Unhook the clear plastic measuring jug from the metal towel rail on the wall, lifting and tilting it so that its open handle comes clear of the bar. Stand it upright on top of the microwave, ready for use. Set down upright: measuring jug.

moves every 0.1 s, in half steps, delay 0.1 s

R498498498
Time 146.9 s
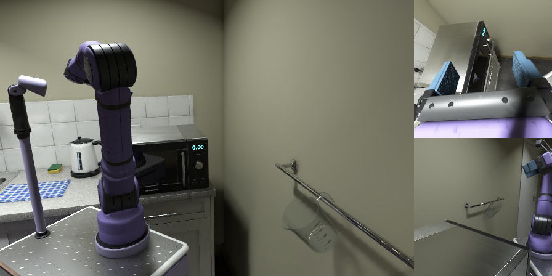C515 R419530537573547550549516414094e441502425

R514502500500504500500
R540508502500510502500
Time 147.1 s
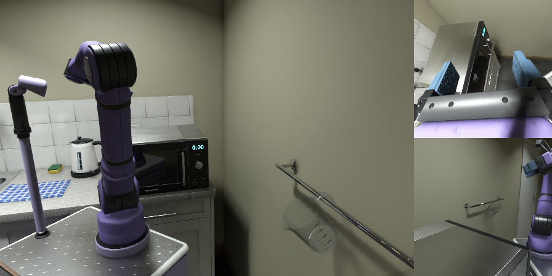C515 R419530537573547550549516414094e441502425

R571514501497516506500
R593518500497520508495
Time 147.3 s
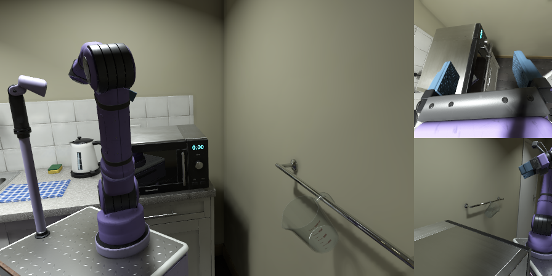C515 R425531538575548546544516412094e441502425

R604520498497522508500
R608522494497524506495e498504490
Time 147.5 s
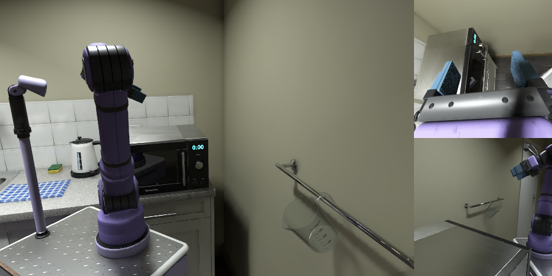C515 R436533538577551539537516408089e440503423

R611524491497524506500
R609524488499524508495
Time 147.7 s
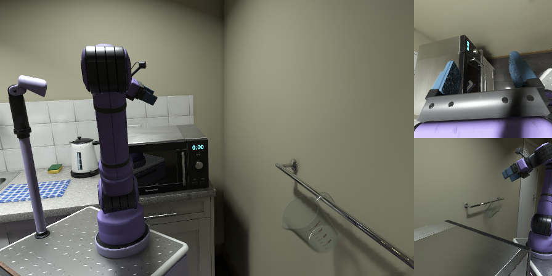C515 R448536537579553532528515405083e440504421

R606524484499522506500
R608526480499520506495
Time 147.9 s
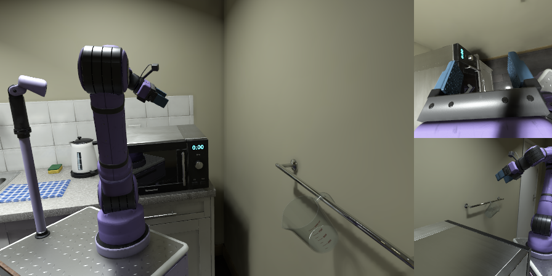C515 R460539536579556524519516403078e439504421

R607526478499520506500e496498501
R605528475497520504494e497496506
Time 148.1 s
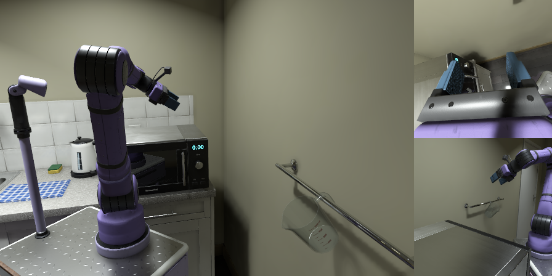C515 R472542534580558518511516402073e437504420

R603528473497516504500e495496507
R602528467499514504495e493496505
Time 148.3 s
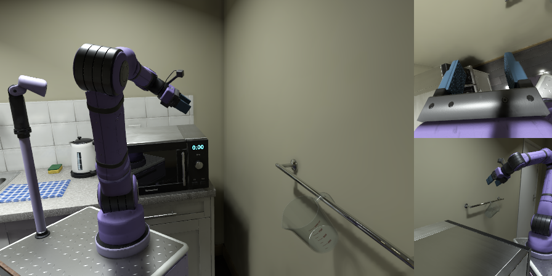C515 R484545531580559512504515401067e437504421

R603528463500514502500e495496507
R601530461500514502495e497494510
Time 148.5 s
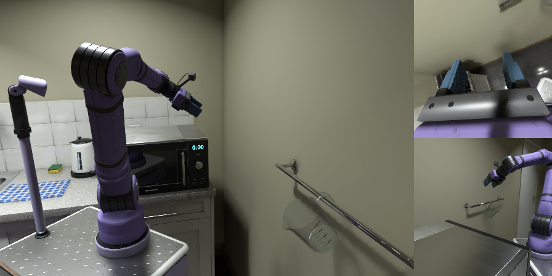C515 R495548527579561508499515401062e436503421

R596530456500510502500e497496510
R595532450498508500497e499496508
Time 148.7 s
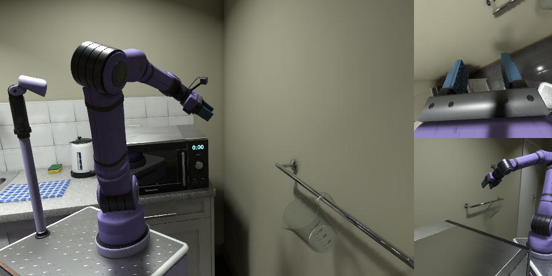C515 R506552523579561504494514401057e436503422

R593534445498508500500e501498506
R590534441e503498505
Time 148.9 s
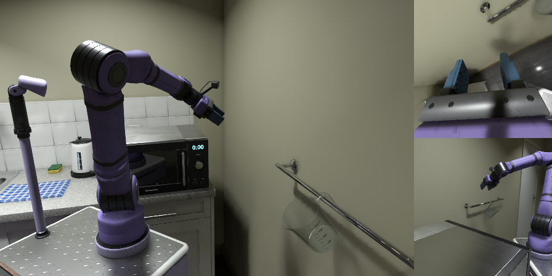C515 R517556517579562501491514401054e436502423

R583532436498504500500e502502498
R580534429498502498497e505504493
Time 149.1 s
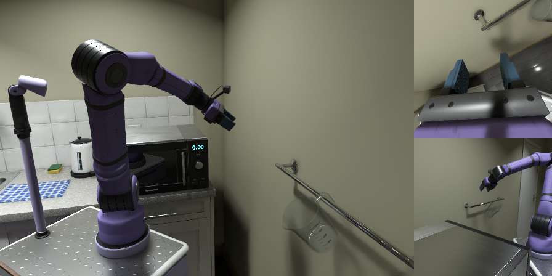C515 R527560511578562499489513401054e436502424

R572536426e504508486
R567538417498498498500e505512479
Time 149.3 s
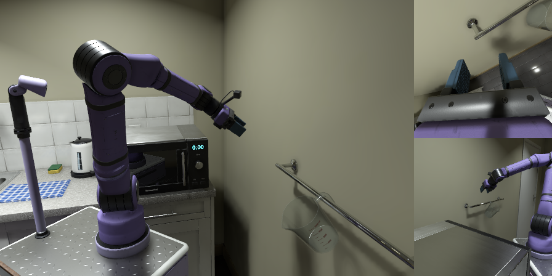C515 R535564503579562499488513401051e437502423

R558538412498498498500e505518466
R548538408499496496500e504524458
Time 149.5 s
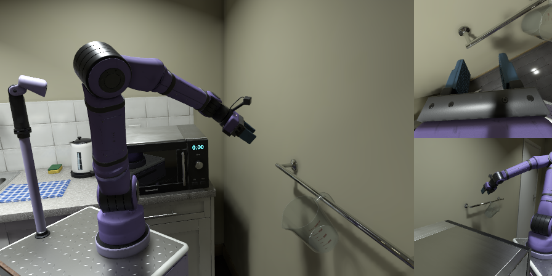C515 R543568494579561499489512401051e437504421

R541538405497494495500e500530447
R533540402497494495500e497536441
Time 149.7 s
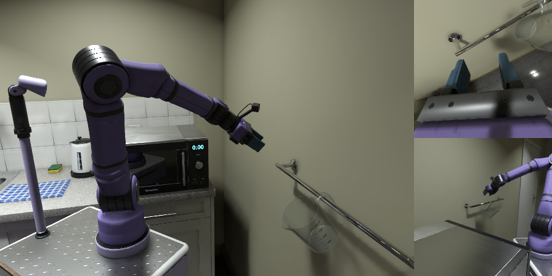C515 R548572484580560500491512401051e438506416

R525542399499494496500e492544432
R517544399499492494500e487550427
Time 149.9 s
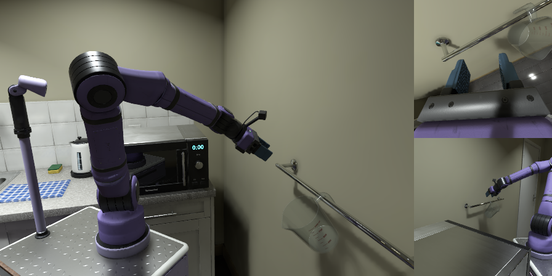C515 R551577473581559501493511401051e438510410

R513548403497490493500e485556423
R510554408497492495500e489562426
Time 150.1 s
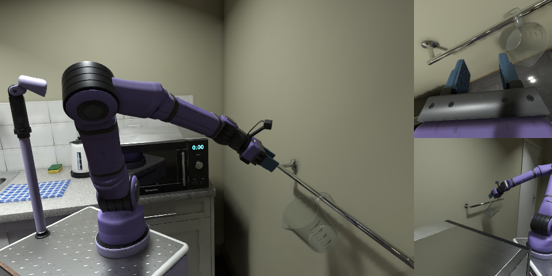C515 R554582463582557503497510401051e436515402

R513556427499492496500
R518550460499494496500
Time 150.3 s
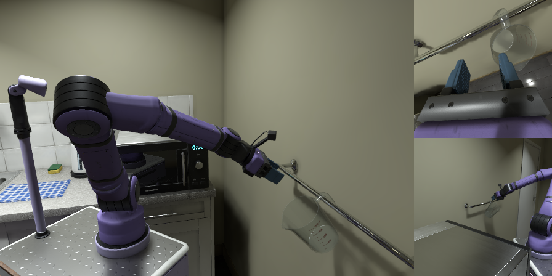C515 R555588453583556506500509400051e435522394

R517534484498496498500
R507514497
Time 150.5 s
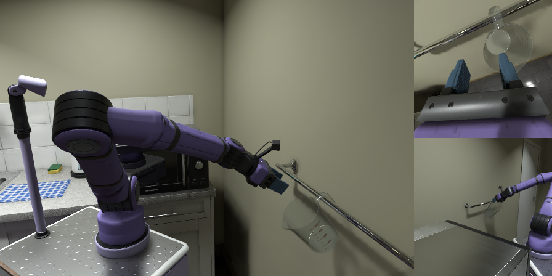C515 R557594450583555507503509400051e437529387

hold
R496498499
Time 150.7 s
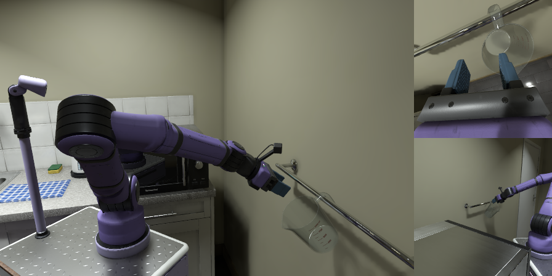C515 R558595450583555508503509400051e439530386

hold
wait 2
R494494501
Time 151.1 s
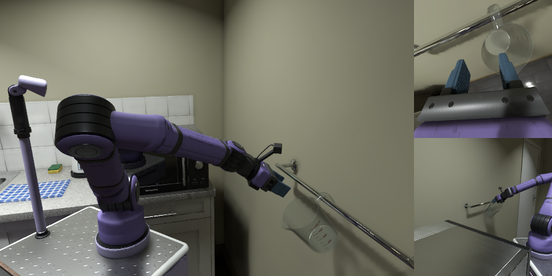C515 R558595449583555508503509400051e439530386

hold
hold
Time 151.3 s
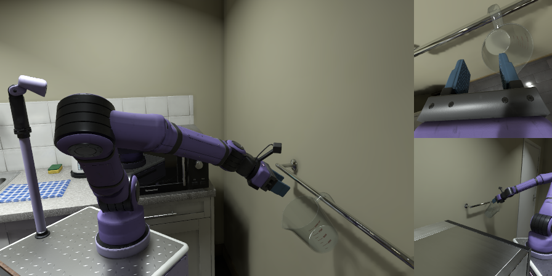C515 R558594450583555508503509400051e439530386

hold
R508510501
R518524501500502498500
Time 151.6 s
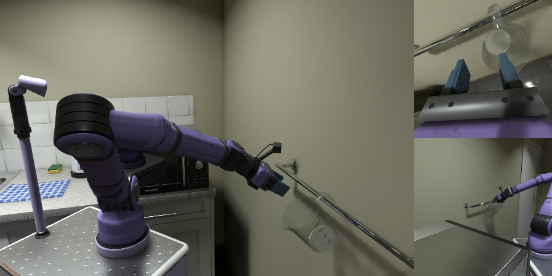C515 R558594450583555508503509400051e438530386

R528538504
R536548505498502498500
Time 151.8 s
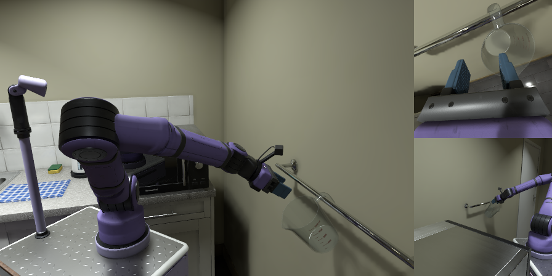C515 R560597450583555507503509400051e442533385

R539550508498502500500
R537548508500502500500
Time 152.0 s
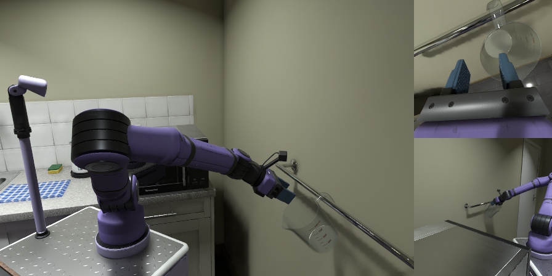C515 R564602450584554506502508400051e449538382

R531540509
R525532508500500500481
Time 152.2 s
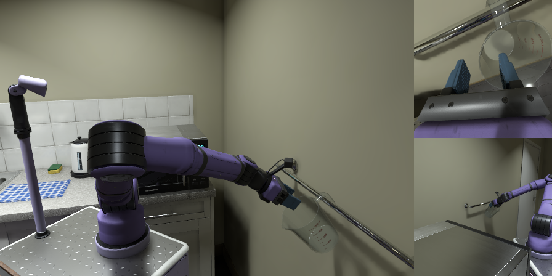C515 R568608451584554506501508400051e456543381

R516522504
R508514503
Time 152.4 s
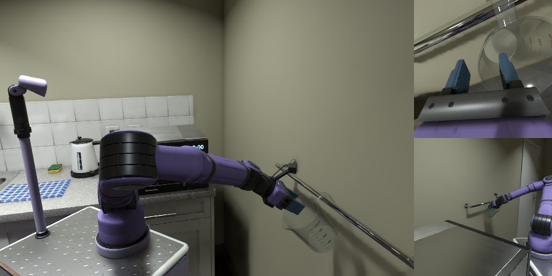C515 R572612452584554506501508400051e461547380

R502504500
hold
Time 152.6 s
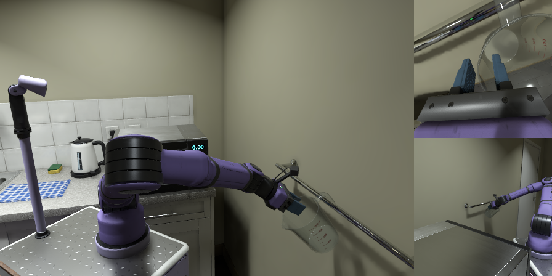C515 R573614452584554506501508400032e463549380

hold
R498498500500500500467
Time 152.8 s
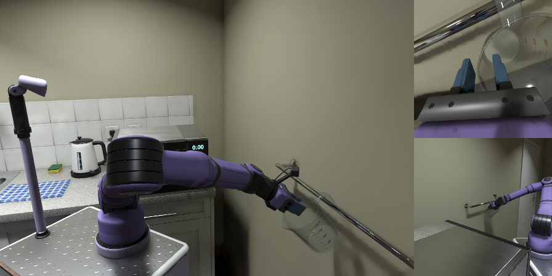C515 R573614452584554506501508400032e463549380

hold
hold
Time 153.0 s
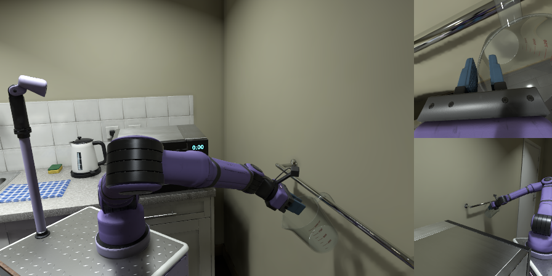C515 R573614452584554506501508400011e463549380

hold
R494498499
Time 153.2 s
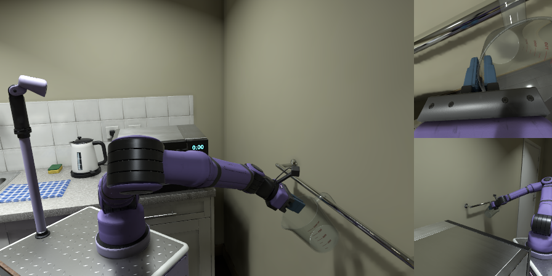C515 R573614452584554506502508400008e463549380

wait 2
R490488498
R486478498e484486502
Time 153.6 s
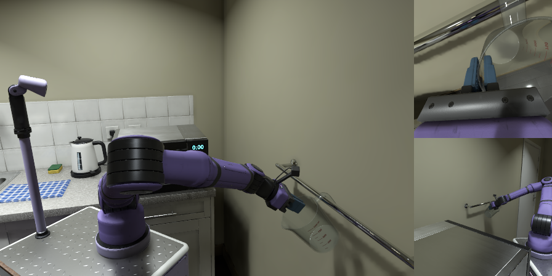C515 R573614452584554506502508400008e463549380

R482464497500502502500e474468510
R478454497497500504500
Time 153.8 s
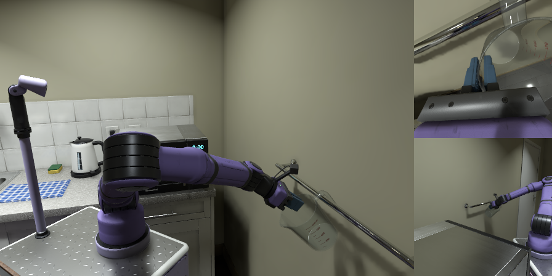C515 R572611452583555506501508400008e461547380

R470446495497500508500
R465442493497500510500
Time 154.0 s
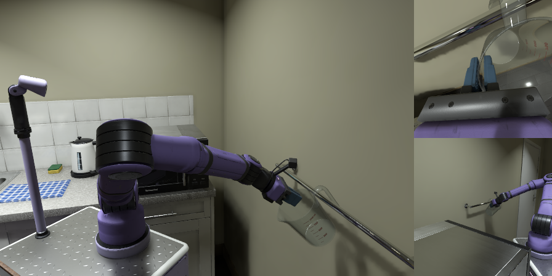C515 R569606452582557505501507400008e458541383

R463434490496500514500
R461426490496500516500e427396584
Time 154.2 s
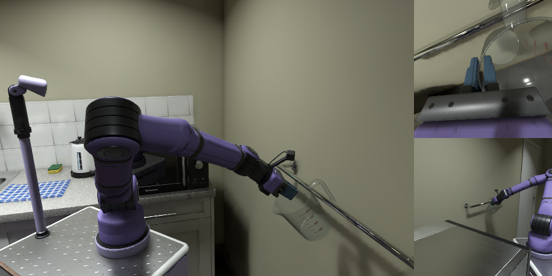C515 R566600451579561504500507400008e451532388

R460418494496500516500e426416576
R463422492496500514500e435454543
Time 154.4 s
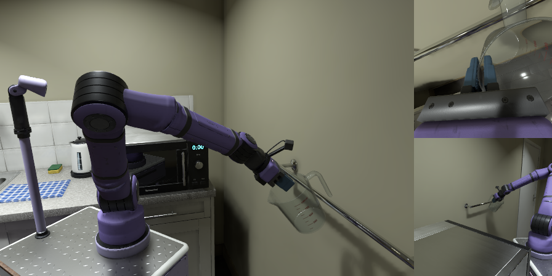C515 R562592450575566503500505400008e443520397

R461438492499500508500e444482512
R463462492499500504500e454498495
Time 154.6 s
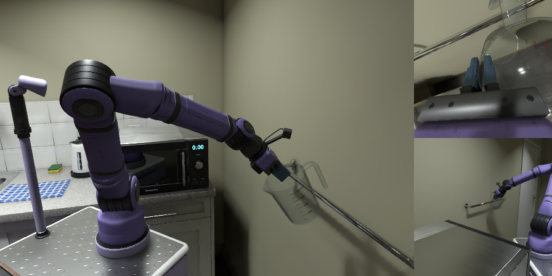C515 R558584449572569502500504400008e436515403

R475482494e475502494
R490492497e492502497
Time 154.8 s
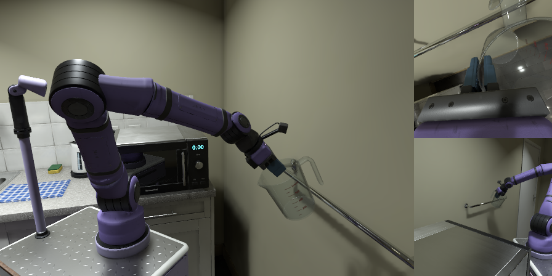C515 R554581449571570502500504400008e431514402

Re500500498
hold
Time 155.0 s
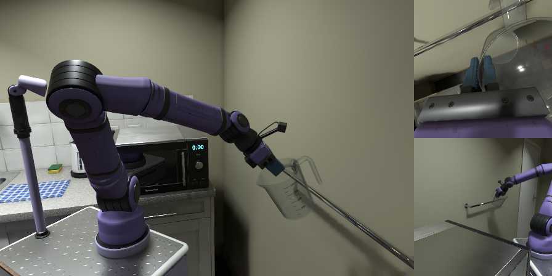C515 R554581448571570502500504400008e429514402

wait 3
R498498500
hold
hold
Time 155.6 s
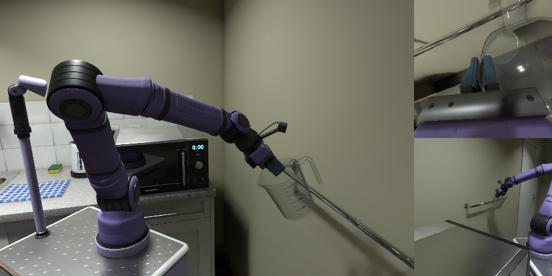C515 R554581448571570502500504400008e430515402

hold
R488476510
R480454527
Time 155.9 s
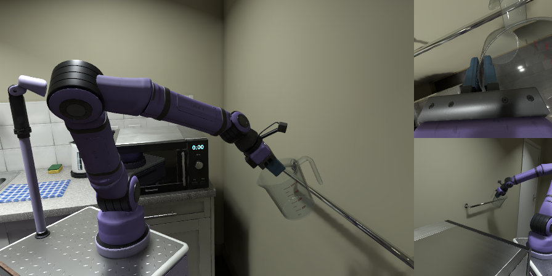C515 R554581448571570502500504400008e430515402

R476440551
R477434573
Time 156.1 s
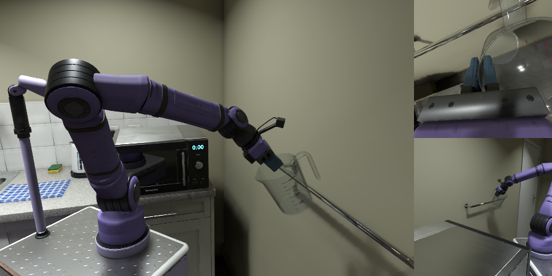C515 R552576451571570502500504400008e428514403

R480440590
R485448601
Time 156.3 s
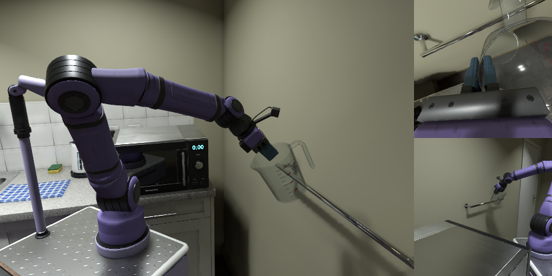C515 R550570459571570502499504400008e426511406

R490456606
R492462608e527468561
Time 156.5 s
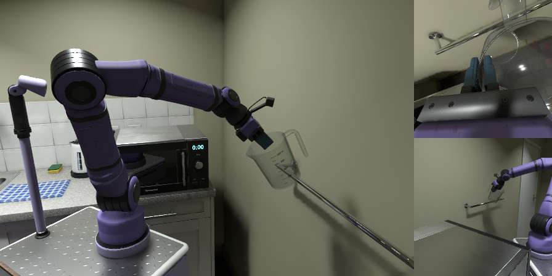C515 R549564469571570502500504400008e427507412

R492470608500498500500e529470563
R492472608e523470572
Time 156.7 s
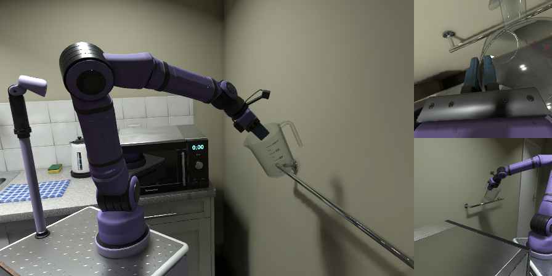C515 R548560482571570502499504400008e430504419

R490476608e519470578
R485478611500498498500
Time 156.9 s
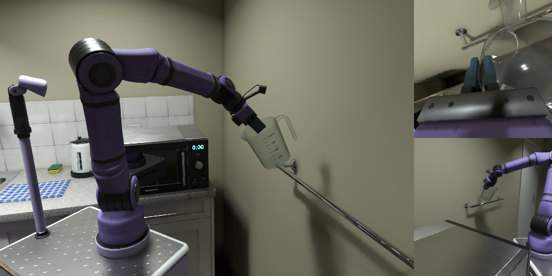C515 R547558493571571503500504400008e433500427

R481480612500496498500
R477480610500496500500
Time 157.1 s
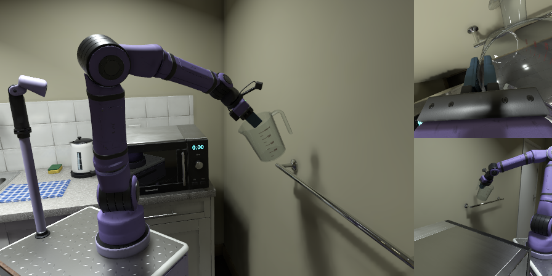C515 R546556505571570503501504400008e435497435

R474482607500496500500
R469484609500494498500
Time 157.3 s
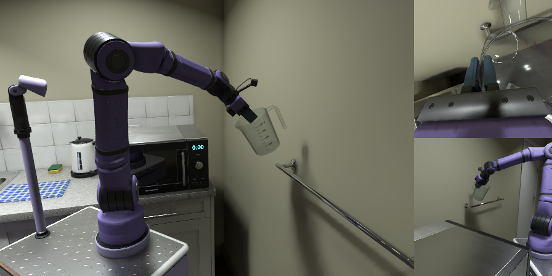C515 R544554518571570504502504400008e435495444

R463484608498494498500
R460484603498494500500
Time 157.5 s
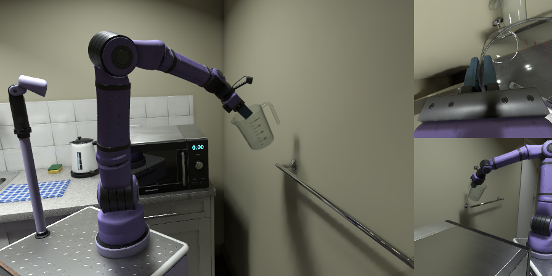C515 R541553530571570506504504400008e435493453

R456486603500492500500
R450488602500490500500
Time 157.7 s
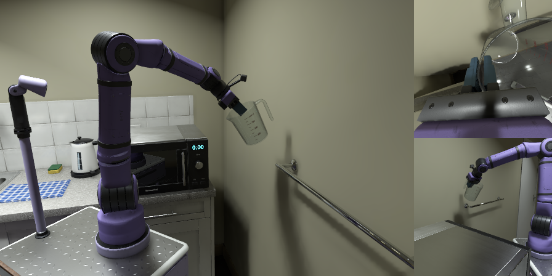C515 R537551541571570506506503400008e433492462

R447488599500488498500
R443488597500488498500
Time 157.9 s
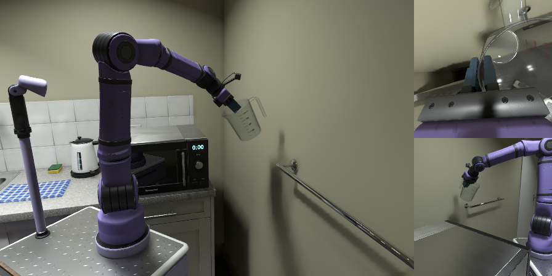C515 R532550553570570509510503401008e432491469

R437488596500488500500
R434488589500486500500
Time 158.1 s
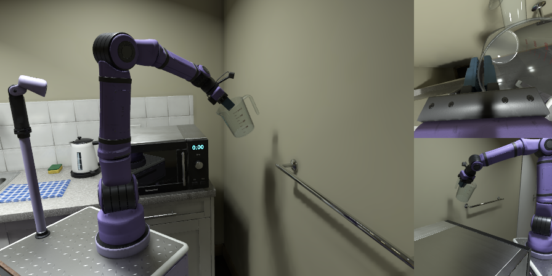C515 R526549564570570513514504401008e430491476

R430488588500484500500
R427490584500484500500
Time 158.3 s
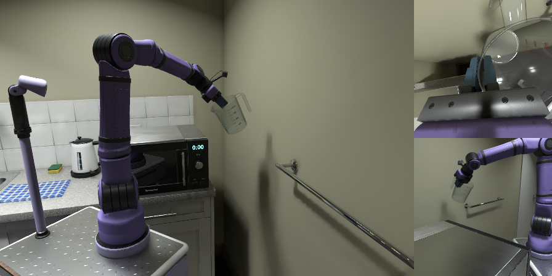C515 R519548574569570516519504402008e428491481

R421490583500484498500
R417490580500484498500
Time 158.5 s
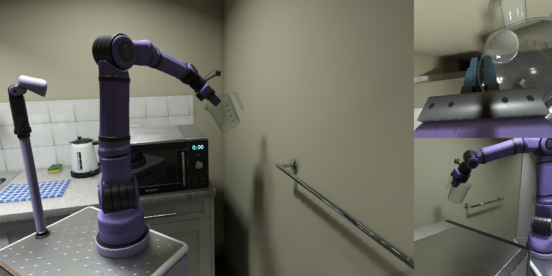C515 R511548583568571520525504403008e426491485

R414490576500482502500e475504533
R410492573497480504500
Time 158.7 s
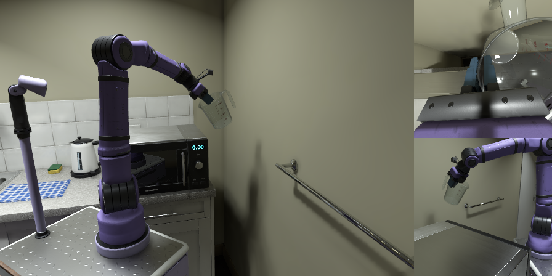C515 R502547593567570524530503405008e424492488

R405492568495480505500
R406494563493482509500
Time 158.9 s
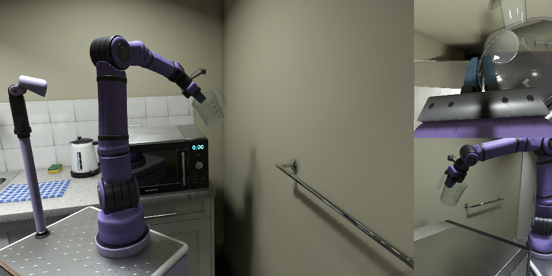C515 R493546601564571528537503407008e421492491

R400496558490480513500
R399498555485480516500
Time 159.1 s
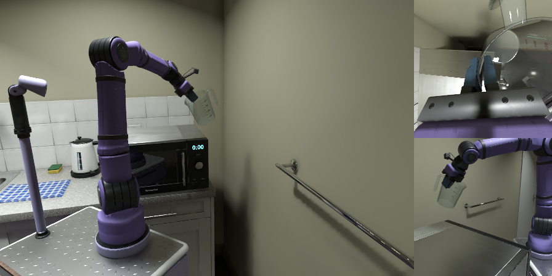C515 R482546608560574530543502410008e418493495

R395498551483480518500
R392500548483480520500
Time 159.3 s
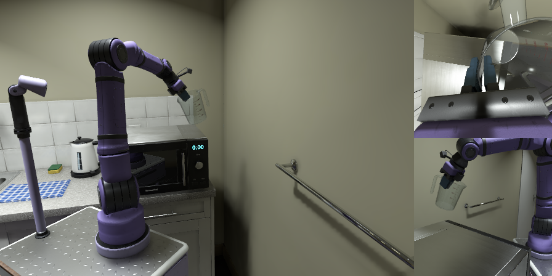C515 R472546614553579531550500413008e416494499

R394500543481482517500e473516546
R394504543481482517500e468518552
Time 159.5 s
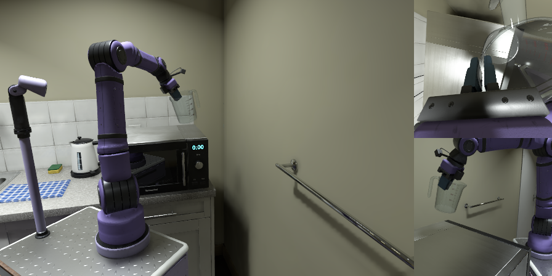C515 R460546620544585529556499417008e414495503

R392508542481482515500
R396512543482484513500
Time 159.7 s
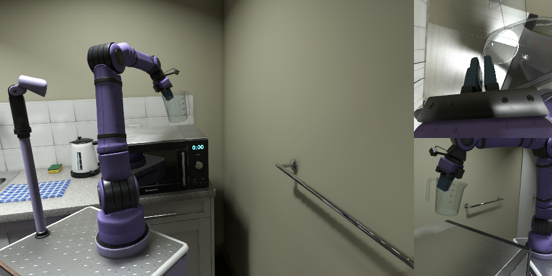C515 R448547625537590525562497421008e410497509

R404522548486484510500
R414532550489486506500
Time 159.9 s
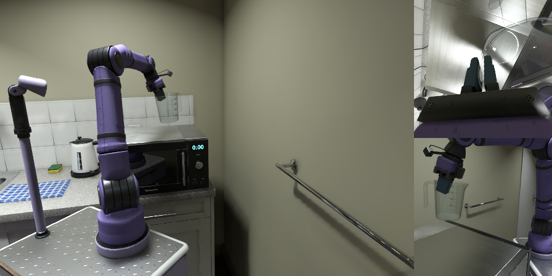C515 R437548630530593521567495426008e408499515

R433538540493490503500
R451544531495494503500
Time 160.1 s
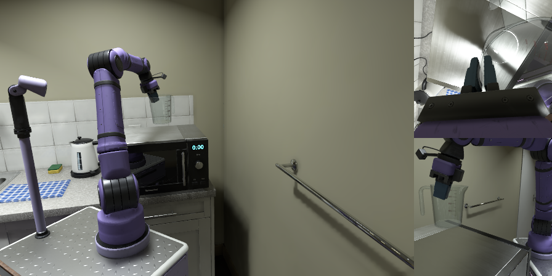C515 R428552635527595518571494430008e405503521

R475542516500496502500e483514522
R489540506
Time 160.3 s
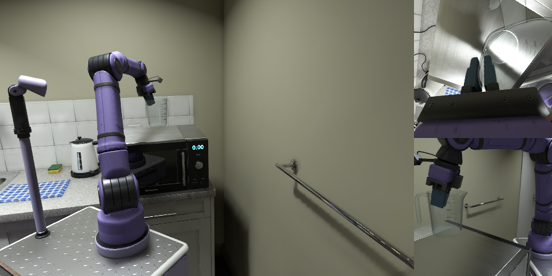C515 R422557639525595517573493432008e403505526

R496530499
R501524496
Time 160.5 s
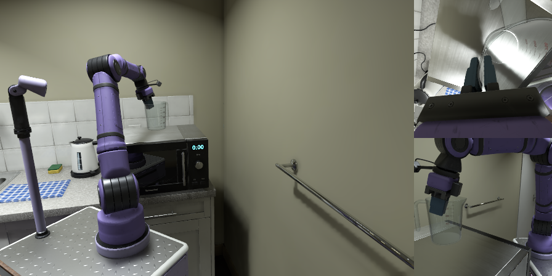C515 R420562640524595518573494432008e401506527

R501520496
R501518496
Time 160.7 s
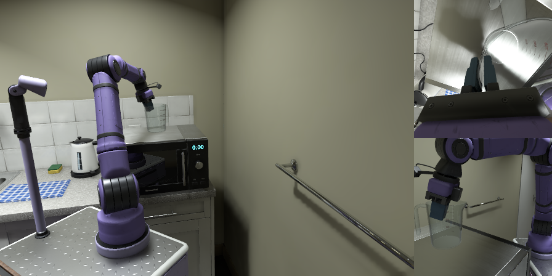C515 R420565640525595518573494432008e401506527

hold
R500500498
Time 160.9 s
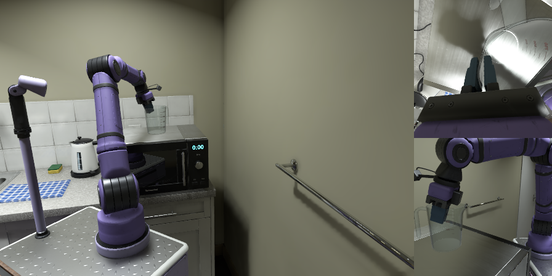C515 R420568640525595518573494432008e401506527

hold
hold
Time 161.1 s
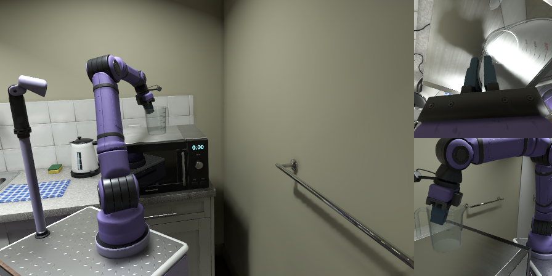C515 R420568640525595518573494432008e401506527

hold
hold
R501496496
hold
R501496496
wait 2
R501504496
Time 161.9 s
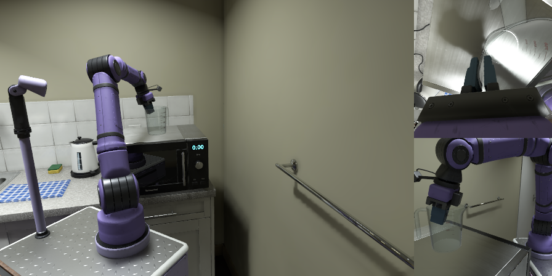C515 R421568640525595518573494432008e401506527

R501510496
hold
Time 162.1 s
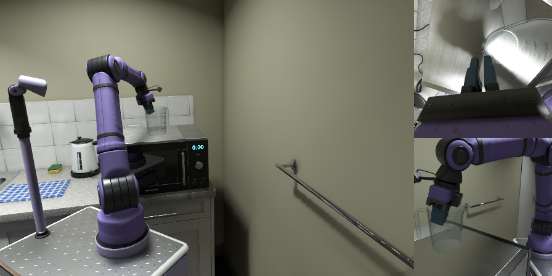C515 R421569640525595518573494432008e401506527

R498504498
hold
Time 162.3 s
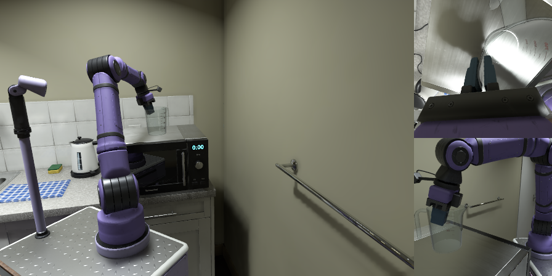C515 R421569640525595517573493432008e401506528

hold
R498502498502500500515
R500498498502500500539
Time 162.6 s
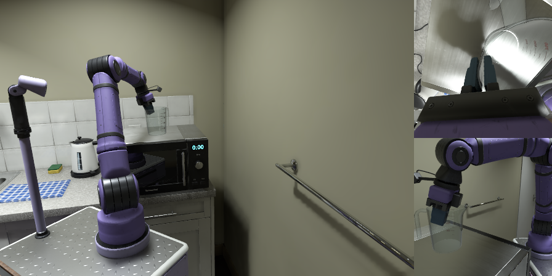C515 R421569640525595517573493432010e401506528

hold
R498494498
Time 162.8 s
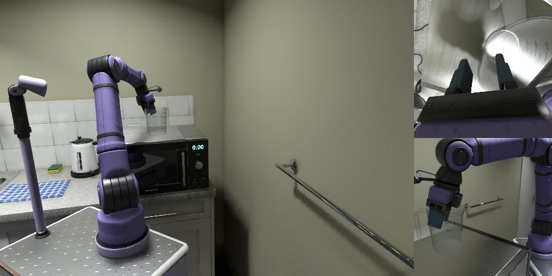C515 R421569640525595518573494432047e401506527

hold
R499494496500500500509
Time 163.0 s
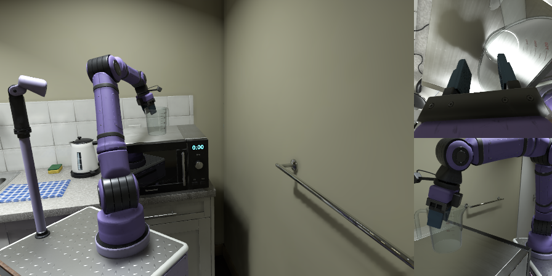C515 R421569640525595518573494432047e401506527

R501474494
R501450492502500500534
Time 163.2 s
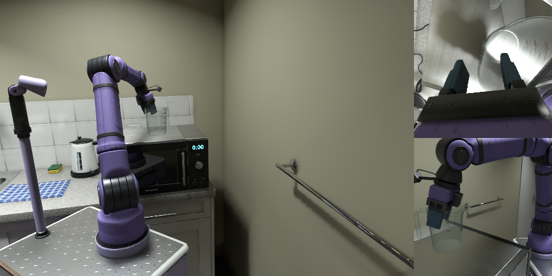C515 R421568640525595518573494432056e401506527

R500426486510500500500
R499414478518500499517e508472447
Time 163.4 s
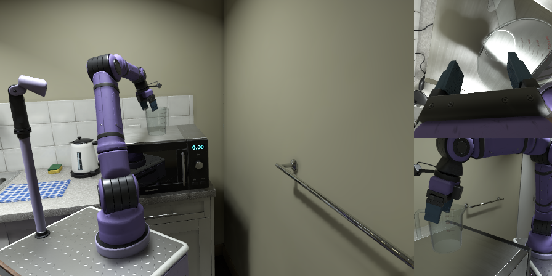C515 R421562639525595519573495432087e402505526

R499416469528500500500e513466425
R499430464534500501500e521462412
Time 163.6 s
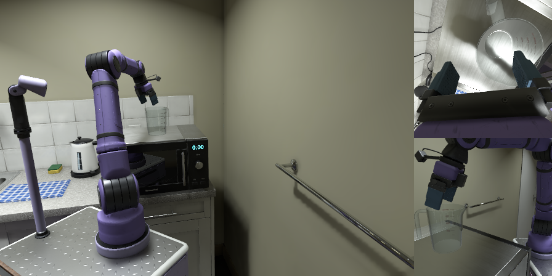C515 R421552637525593527573500432094e403502520

R501440454534500501500
R500444445532500501500
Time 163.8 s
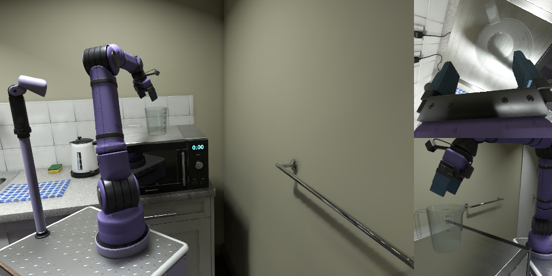C515 R421545633524589539573510433094e405498511

R500454443524500500500
R499468451514500500500
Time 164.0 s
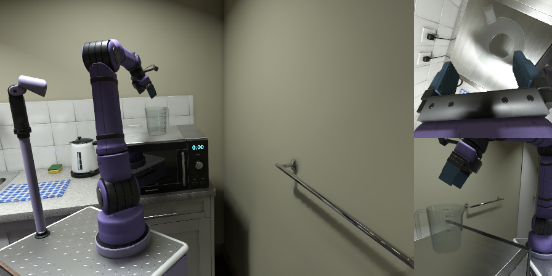C515 R421539627524584549573517434094e410494500

R499484469
R500494488
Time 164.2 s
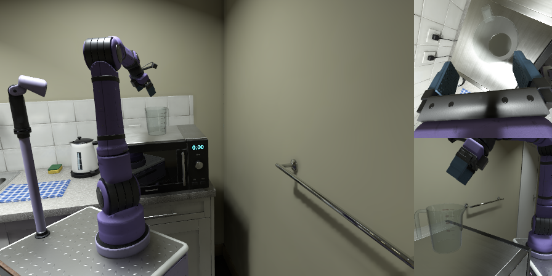C515 R421537622524582553573520435094e414492492

hold
hold
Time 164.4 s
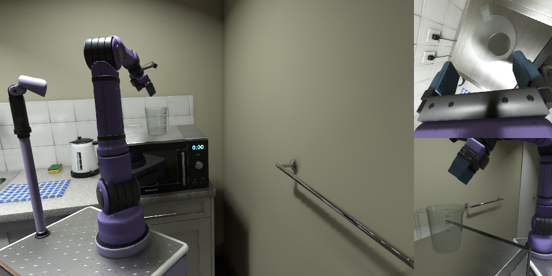C515 R421537622524582552573520435094e415492491

hold
hold
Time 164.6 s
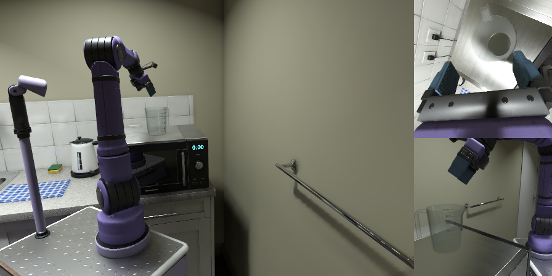C515 R421537622524582552573520435094e415492491

hold
hold
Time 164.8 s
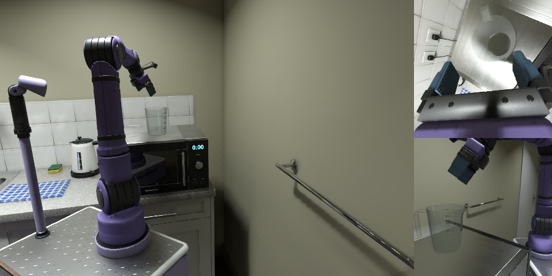C515 R421537622524582552573520435094e415492491

hold
hold
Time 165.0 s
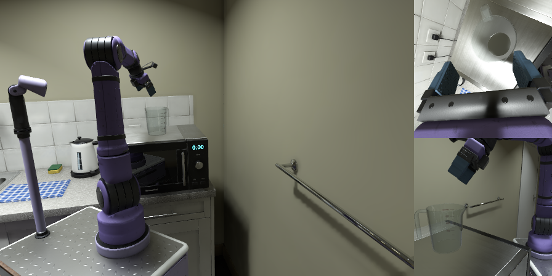C515 R421537622524582552573520435094e415492491

done
